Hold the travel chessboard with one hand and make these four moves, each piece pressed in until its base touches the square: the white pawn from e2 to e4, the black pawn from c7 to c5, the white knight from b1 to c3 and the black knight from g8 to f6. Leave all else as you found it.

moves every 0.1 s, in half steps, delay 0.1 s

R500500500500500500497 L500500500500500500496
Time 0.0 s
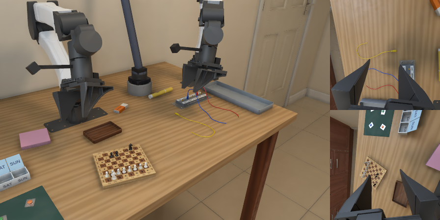C528 R446588397516586452414535536075 L521590458480593469461522589075

R502500499503506497500 L497498495498502500500
R505500495506516491496 L495496486496504499495
R510496492510530486500 L491494475492508498500
R519492488511542480497 L488490464488512497496
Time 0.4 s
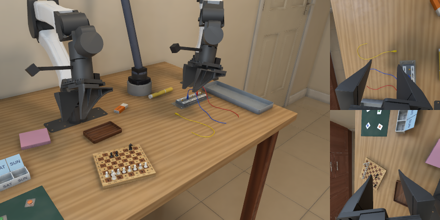C528 R446589397514588455419537546068 L520590456480592468463523590066

R522492485512550476500 L483490457484514498500
R520494484512552476497 L481490457484514498496
R520496484511552478500 L479492456484514498500
R524498487513552478497 L478490456484514498496
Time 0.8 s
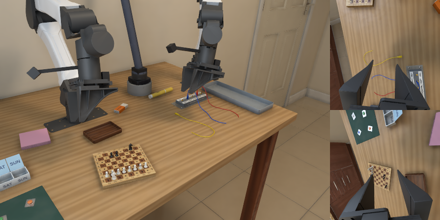C528 R450589395512591459450541576059 L517589448478589460471533590054

R524498487511552478500 L478490456484514498500
R524496487511554478496 L479490456484516496495
R524496485511552478500 L481490457484516498500
R524496485513552478497 L481492457484516498496
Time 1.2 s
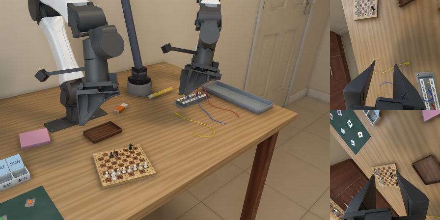C528 R453589393510592463482539590055 L514587441477586454479541589049

R522498485513554480500 L479494458484516498500
R524500485513556480497 L477494458484516498496
R523502489512556482500 L477496458484514498500
R521502489512556482497 L477498458484514498496
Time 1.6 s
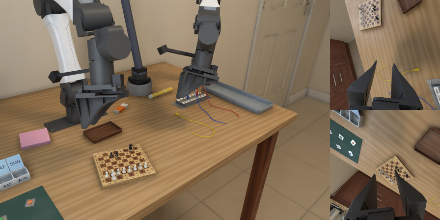C528 R458590390509594467521531593049 L511587434474582448488550586041

R519502488512556484500 L477498458484516498500
R519502488514556485496 L477498458484516498496
R521504489514556485500 L478500456484516498500
R521504489511556486497 L479502458486516499496
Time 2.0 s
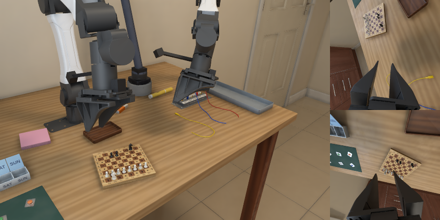C528 R461591388507596472556519580042 L508587427470577443496558581033

R521506490511556486500 L479506458486516499500
R521508490513556487497 L479508460484514498495
R519510488513558489500 L477508460484514496500
R520508486511558488496 L479508460484516496496
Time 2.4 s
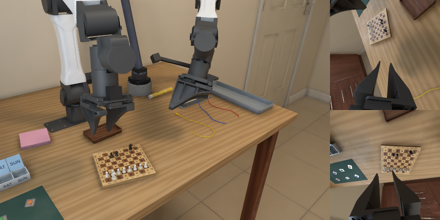C528 R465593386505597477586507550032 L504589419466572439505566575020

R521508489511558488500 L479508460484516498500
R521508489512558491497 L481510460486514499496
R521508489512558493500 L481512460486514499500
R519508488510558492497 L478512462486514499496
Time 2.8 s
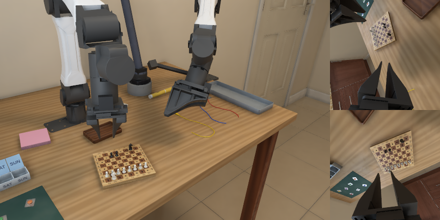C528 R469594384503598482599499513026 L501591412462566436512573568012

R517508490510558492500 L476514462486514499500
R517508488510558492497 L476514462486514497497
R519510488510558492500 L478516462486516497500
R520512486510558494496 L480518462486516499500
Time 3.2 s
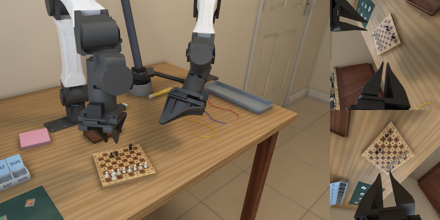C528 R472596382502599487598495479023 L498593406458562434518577561009

R520512486512558494500 L480520464486514499500
R522512485512558494497 L479520466486514499491
R522512487509560496500 L482520465486514497500
R519514488509558498500 L480522464486514497500
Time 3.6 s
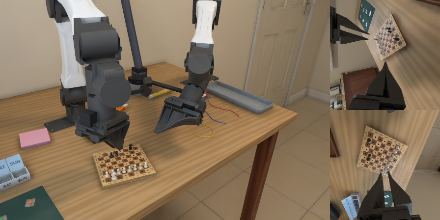C528 R476598380501600492582495443016 L495596400453557433524582553000

R520514486509560498500 L480524462486514499500
R520516486511558498500 L480524464486514499500
R517514488509552498500 L480522471488512499500
R514510491506542499500 L483518475490510498500
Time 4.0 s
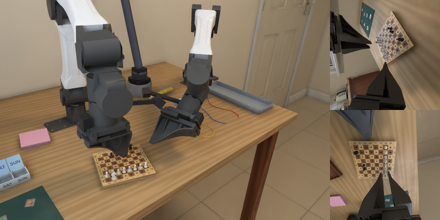C528 R479601378500600498554498416016 L493600393449552431528585544000

R510506494504530499500 L488514483494508499500
R507504496504520499500 L489510487496506499500
R505504497504512501500
R504504499 L492510498498504500500
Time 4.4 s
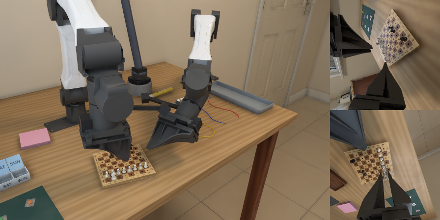C528 R480602377500600499541499409016 L491601391448550431530586540000

hold
R504502499
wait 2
R503504503 L482518496498506501500
R503508507500498498500 L471528491495510505500
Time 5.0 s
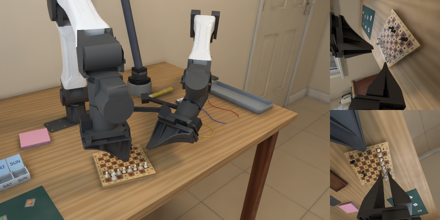C528 R481602377500600500540500408016 L491601390447550431530587539000

R502516509502496499500 L468538488495512505500
R504522511 L471540491495512503500
R507520512502496499500 L481536495
R507522512503496497500 L490530500498504501500
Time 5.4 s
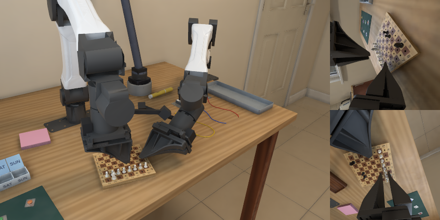C528 R481605378501600500542500409016 L486609389442547433531588536000

R507522514 L494524499
R507520514502496499500 L495524503502502500500
R506516510 L503540507509500498500
R505512505502498499500 L509560512515498495500
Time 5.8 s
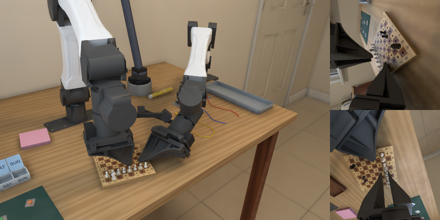C528 R482608380502600500543499410016 L487609388442546433530589535000

L512594527527498490500
L517624543536496488500
L518628545536496486500
L518628545
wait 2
R497516503
R496522501
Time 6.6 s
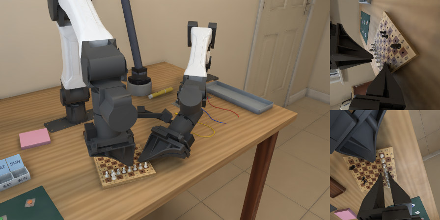C528 R482608380502600500543499410016 L487610388443547433531588535000

R498524501
R498520501
R498516501502502499500
hold
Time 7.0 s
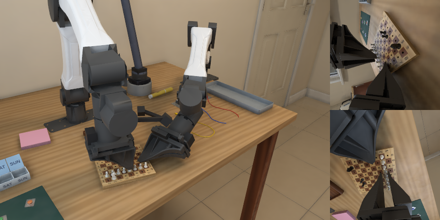C528 R482611379502600500544499410016 L487610388442547433531588535000

hold
hold
R497508503502500500484
hold
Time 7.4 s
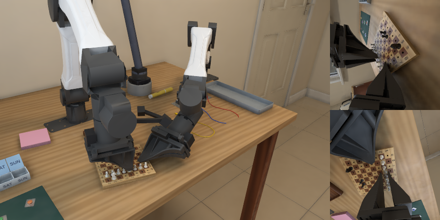C528 R482611379503600500543499410008 L487610388442547433531588535000

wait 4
R500492500500500500500
R500478498499500498500
R500470498
R502466500497500497500
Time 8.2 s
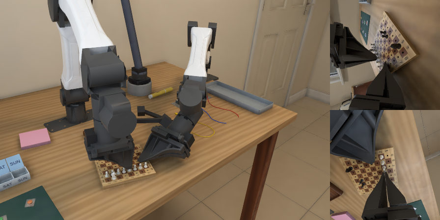C528 R482610380503600501543500410004 L487610388442547433531588535000

R500470510
R495480523
R488494534500500500500
R485504540
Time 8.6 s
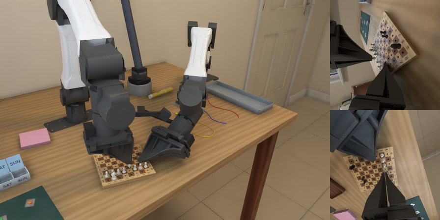C528 R481607381504600498543497410004 L487610388442547433531588535000

R489506528
R494508515
R498510508500500500500
R499514506502500500500
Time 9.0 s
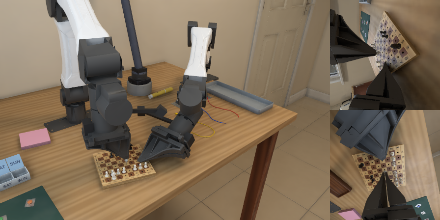C528 R479609386503600500544499410004 L487610388442547433531588535000

R499510504
hold
hold
R499516504
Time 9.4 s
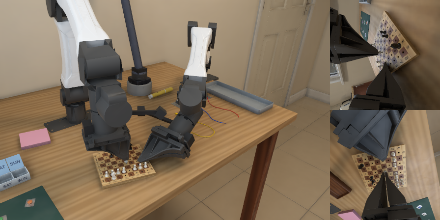C528 R479609386503600500544499410004 L487610388442547433531588535000

R499526504503500503500
R487532511506500510500
R474538516507500514500
R473534518507500514500
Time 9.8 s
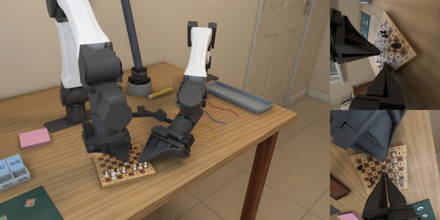C528 R479611386503600500543499410004 L487610388442547433531588535000

R475530519
R485518511504500507500
R495506505501500502500
R499504506
R497506503501500502500
R495506503
hold
R497506503501500502514
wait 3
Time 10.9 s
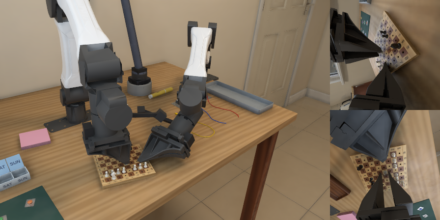C528 R479611386503600500544499410018 L487610388442547433531588535000

R497502503500500502500
R500492500498500500500
R502478499
R502470499497500497500
R501464496497500497497
R489472504497500497497
R470482515498500500500
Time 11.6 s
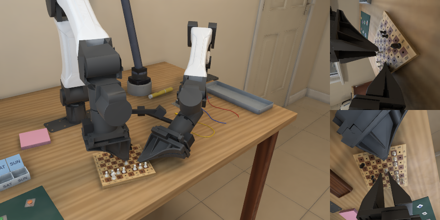C528 R479607387503600501543499410015 L487610388442547433531588535000

R451496525
R443508534
R456512529
R475510517
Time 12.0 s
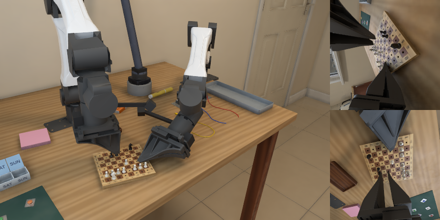C528 R470607391503600500543499410015 L487610388442547433531588535000

R490504506499500498500
hold
hold
hold
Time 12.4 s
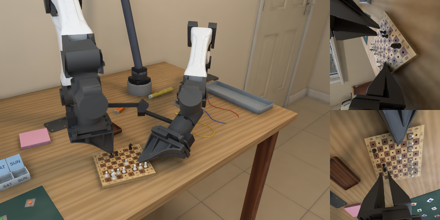C528 R468608393503600500543499410015 L487610388442547433531588535000

R501508502500500500500
R501518504502500500500
R501522504
R500520502
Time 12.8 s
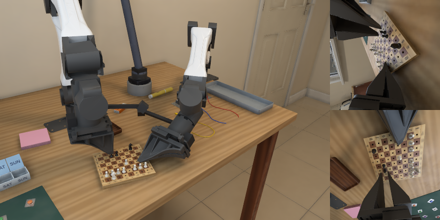C528 R468610393503600500543499410015 L487610388442547433531588535000

R500514502
R500510502
hold
R499508504504500501485
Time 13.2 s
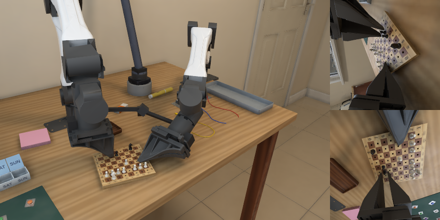C528 R468611392503600500543499410015 L487610388442547433531588535000

hold
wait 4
R502494500500500500500
R502482499498500500500
R503474497
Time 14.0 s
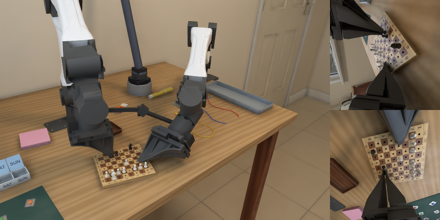C528 R468611393502600501543500410004 L487610388442547433531588535000

R504470493
R506476485
R508488475498500500500
R512496468
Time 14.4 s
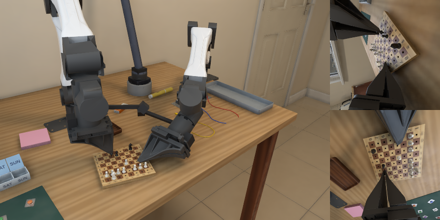C528 R469608391503600500543499410004 L487610388442547433531588535000

R514504466
R507510477
R502514490502500500500
R499514496
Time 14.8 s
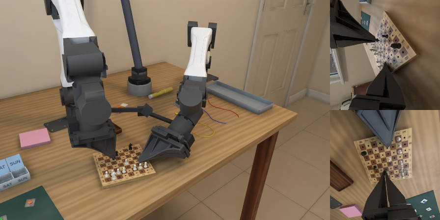C528 R471609387502600501543500410004 L487610388442547433531589535000

R499512498
R496510501502500500500
hold
hold
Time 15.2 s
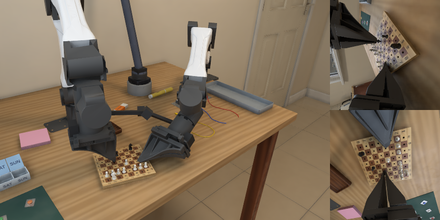C528 R471610386503600500543499410004 L487610388442547433531589535000

R497516503
R495524505503500503500
R486530509504500507500
R478534515507500512500
R477532517
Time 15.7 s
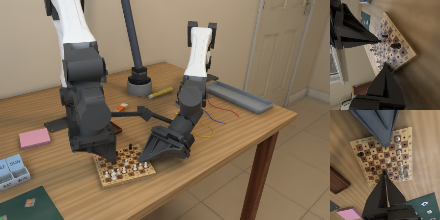C528 R471611386502600500543499410004 L487610388442547433531589535000

R480526516
R487516511504500507500
R494508507503500503500
R495506505501500502500
hold
R493506504501500502500
hold
R495506505501500502514
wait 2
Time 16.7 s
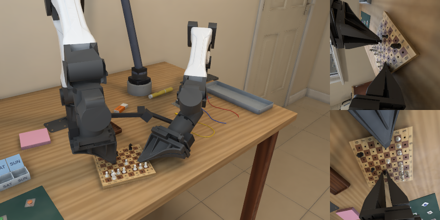C528 R471611386503600500543499410018 L487610388442547433531589535000

hold
R495504505
R498492501500500500500
R500480500498500500500
R500468498496500499500
R501462488496500499494
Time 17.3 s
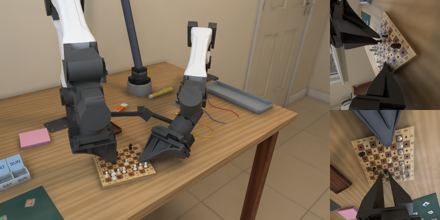C528 R470609387502600501543500410018 L487610388442547433531589535000

R503470472
R505482454500500500500
R505498435501500502500
R507508428
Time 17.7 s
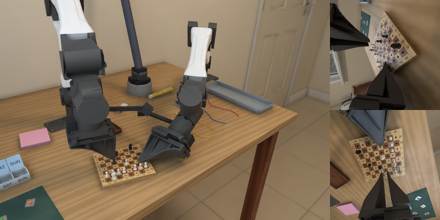C528 R472606377503600500543499410012 L487610388442546433531589535000

R505510446
R501508469
R499504485
hold
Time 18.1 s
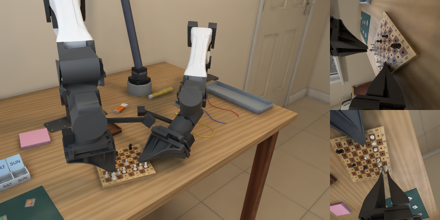C528 R473607372502600500543499410012 L487610388442546433531589535000

hold
hold
R502508500501498502500
R506516501
R503520503
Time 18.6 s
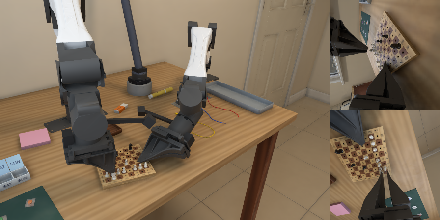C528 R473607372502600501543500410012 L487610388442546433531589535000

R503522505
R501522506
R499518504
hold
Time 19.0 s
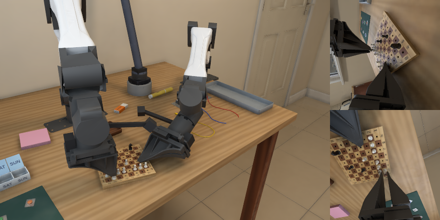C528 R474610372502600500544499410012 L487610388442546433531589535000

R499510504503500503500
R499510504503500503488
hold
hold
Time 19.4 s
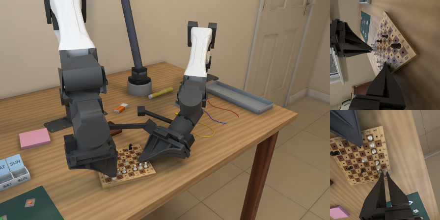C528 R474610372502600500544500410004 L487610388442546433531589535000

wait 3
R500490500500500500500
R503476497498500500500
R503464497
R502458499
R504462509
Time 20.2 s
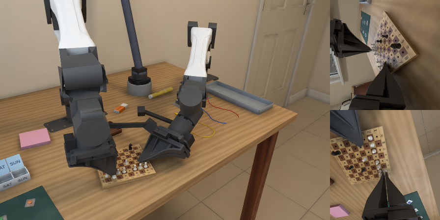C528 R474608372502600501544500410004 L487610388442546433531589535000

R505472524499500498500
R505484532
R503496538498500500500
R502506533
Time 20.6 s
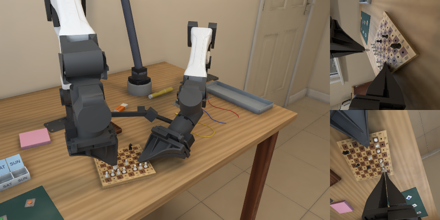C528 R474604376503600500544499410004 L487610388442546433531589535000

R503512521
R502522511502502500500
R501526506
R499524504502500500500
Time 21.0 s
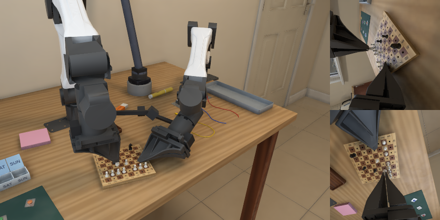C528 R475607379502600501543499410004 L487610388442546433531589535000

R499520504
hold
hold
hold
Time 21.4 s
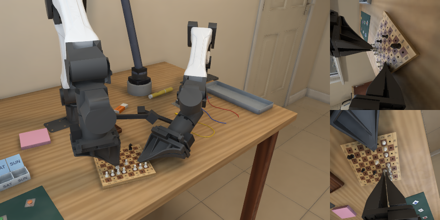C528 R474609379503600500543499410004 L487610388442546433531589535000

R498496500502500500500
R497488495500500498500
R499496498500500498500
R498508500502500499500
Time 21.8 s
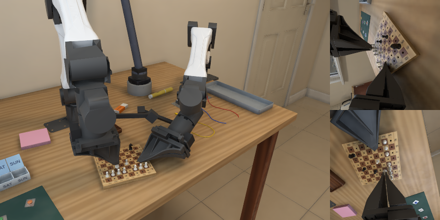C528 R474608379503600501543500410004 L487610388442546433531589535000

R500512502
R499512504
hold
R497510503
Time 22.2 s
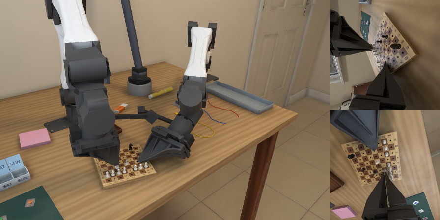C528 R474609379503600501543499410004 L487610388442546433531589535000

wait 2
R497514503
R495522505503500503500
R485532511506500508500
R476540515509500514500
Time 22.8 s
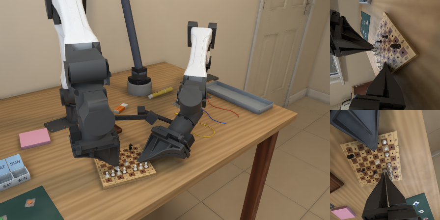C528 R474610379503600501543499410004 L487610388442546433531589535000

R475538517
R478532515
R487520511504500507500
R495510505501500502500
R495508503
hold
R493508503
hold
R495508503501500502510
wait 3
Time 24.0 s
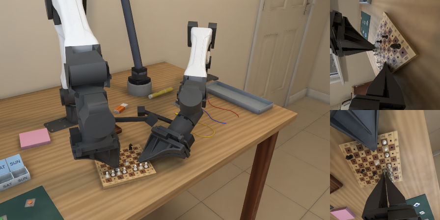C528 R474610379503600501543499410004 L487610388442546433531589535000

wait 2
R495506503
R498492500500500500500
R500478498498500500500
R501466496
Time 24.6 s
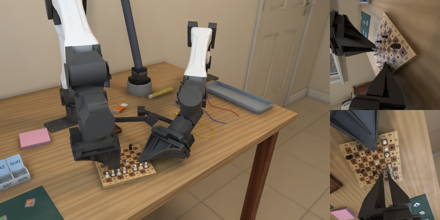C528 R474610380503600501543500410014 L487610388442546433531589535000

R501458496
R507464514
R510476537496500499500
R519490568
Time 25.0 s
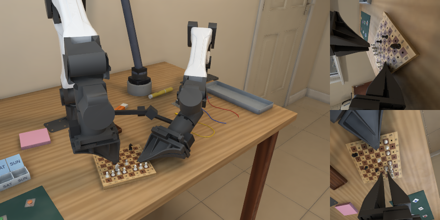C528 R475604382503600501543499410014 L487610388442546433531589535000

R523500587
R521508585
R517512568498500501500
R510512545
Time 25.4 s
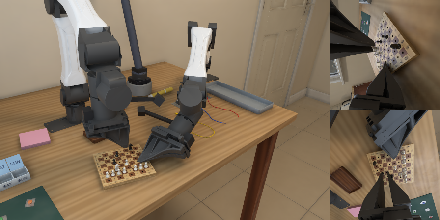C528 R479605397503600501544499410014 L487610388442546433531589535000

R505508524
R502504511
hold
hold
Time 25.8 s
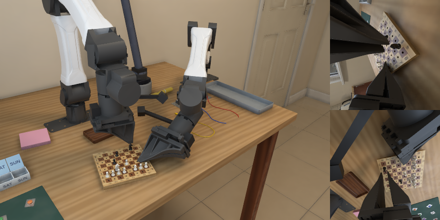C528 R480606401503600501544499410014 L487610388442546433531589535000

hold
R498510501501498502500
R497520503
R499528504503498503500
R497528503
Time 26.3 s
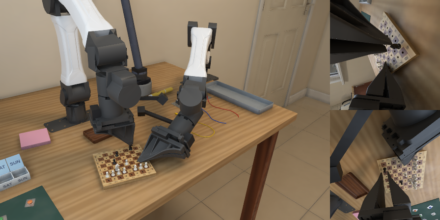C528 R480608402502600501545500410014 L487610388442546433531589535000

R498522501
hold
R499508504
hold
R497508503501498502486
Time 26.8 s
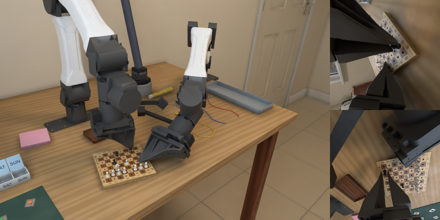C528 R480610402502600502545501411013 L487610388442546433531589535000

hold
hold
R500506502
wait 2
R500492498500500500500
R503480497498500500500
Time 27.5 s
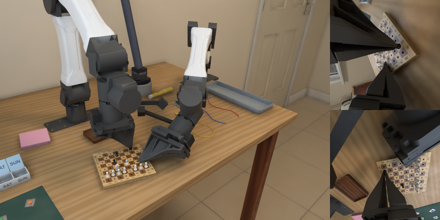C528 R480610402502600502545501410004 L487610388442546433531589535000

R503472495
R502472492
R502480484499500498500
R498490473500500500500
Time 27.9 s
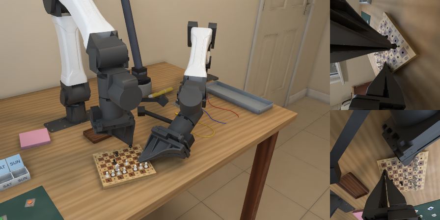C528 R480607401502600502545501411004 L487610388442546433531589535000

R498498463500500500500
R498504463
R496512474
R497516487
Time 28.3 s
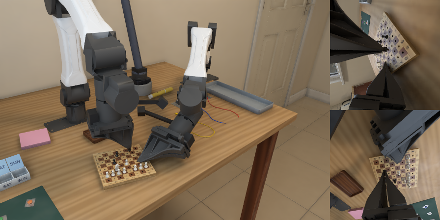C528 R479608394502600502544501410004 L487610388442546433531589535000

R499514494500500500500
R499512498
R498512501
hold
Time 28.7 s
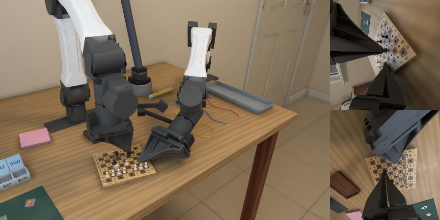C528 R480609394502600501544500410004 L487610388442546433531589535000

hold
hold
R500496500503500497500
R502486499502500490500
R502486499503500488500
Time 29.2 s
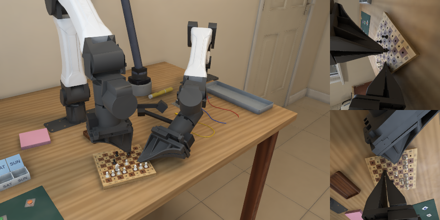C528 R480608394504600502544500410004 L487610388442546433530589535000

R502492500503500488500
R500504502504500493500
R497512503505500497500
R497510503
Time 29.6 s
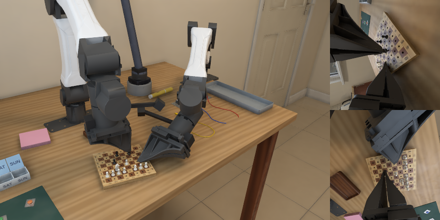C528 R480608393509600504544500410004 L487610388442546433530589535000

hold
hold
R499512506
R497516505
R497520505
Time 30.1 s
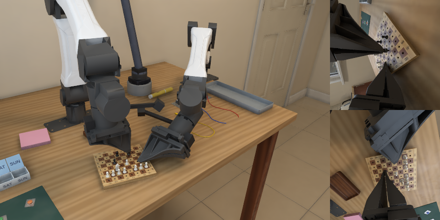C528 R480609393509600504544500410004 L487610388442546433530589535000

R495522505503498503500
R484530508504498509500
R473534512507500516500
R472532514506500518500
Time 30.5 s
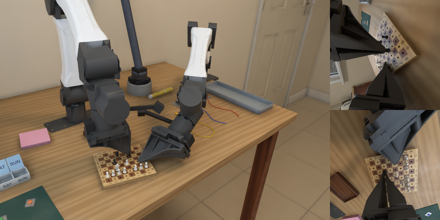C528 R479611393508600504544500410004 L487610388442546433530589535000

R474528512
R484518507504500509500
R496506501501500504500
R500504502501500502500
R498504501
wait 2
R496504501501500504510
R496504501501500504506
hold
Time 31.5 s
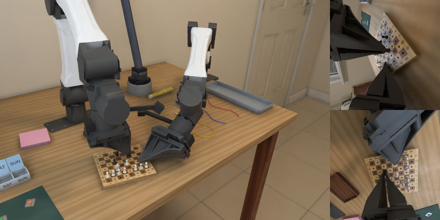C528 R480610394508600504545500410014 L487610388442546433530589535000

hold
R500504500500500502491
hold
hold
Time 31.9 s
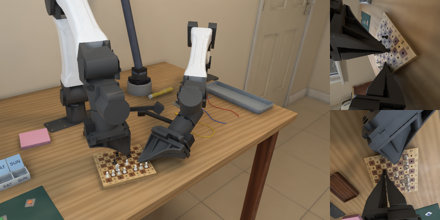C528 R479611393507600504545500410004 L487610388442546433530589535000

hold
R493510504503500505500
R481524512506500512500
R476530515507498516500
R476530515
R483522512506500512500
R494510507503500503500
R501504504502500500500
hold
hold
R499506504501498502514
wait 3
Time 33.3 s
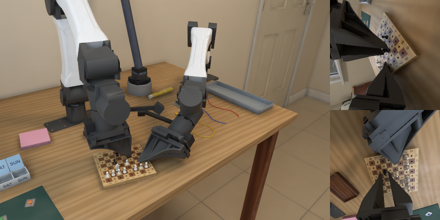C528 R480611394508600504545500411018 L487610388442546433530589535000

R500502502
R502492500500500500500
R504478499499500498500 L519624543536496486500
R505466497497500497500 L513598532529498490500
R505456497497500497505 L510566521520500492500
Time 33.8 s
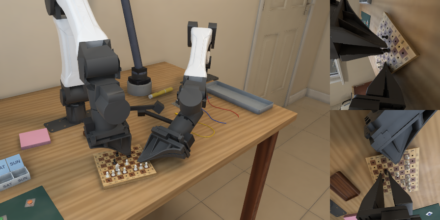C528 R479608394508600505544501410018 L487610388442546433530589535000

R500456498497500497500 L502538509511502496500
R498462500495500495520 L498510500502502499500
R492460508493500494500 L499490496500502500500
R484454515492500492518 L508476500500502500510
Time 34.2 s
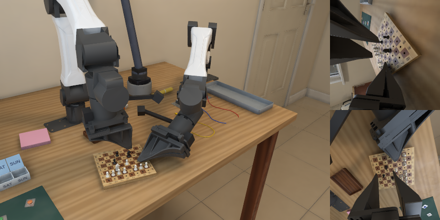C528 R478600395510599502544497410050 L487608388442545433530589534002

R476448523487500487500 L509460514500502500508
R470450530482500481513 L520440529500502498530
R467456533480498479500 L539420552
R470462532480498479504 L554408566496502501540
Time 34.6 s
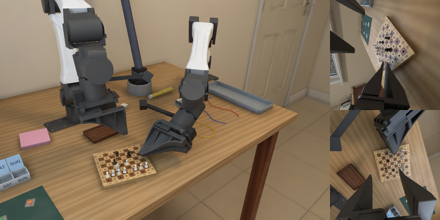C528 R474592399520597490543482412071 L490602393442547434531588536030

R476472525483500484500 L559416573496500501540
R485482519489500487500 L552436566496500501527
L538462550
R497498505 L523478534496502499500
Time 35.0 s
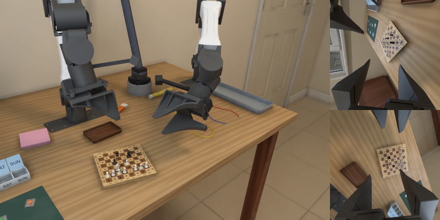C528 R470587402528594482541471413075 L501590405442546433531589535075

L512486517
L506486510
L503484503496502501500
hold
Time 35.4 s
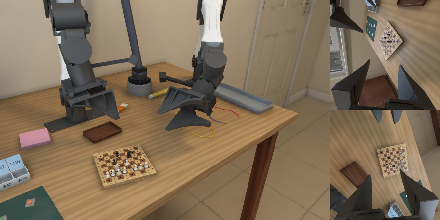C528 R470587402528594482541471413075 L502590407442547434531588535075

hold
hold
hold
hold
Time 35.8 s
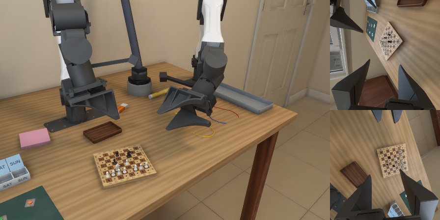C528 R470587402528594482541471413075 L502590407442547434531588535075

hold
hold
hold
hold
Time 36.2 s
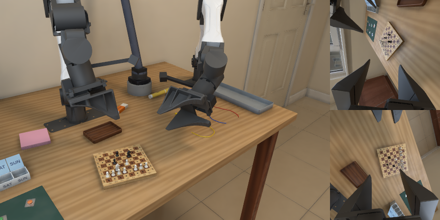C528 R470587402528594482541471413075 L502590407442547434531588535075

done
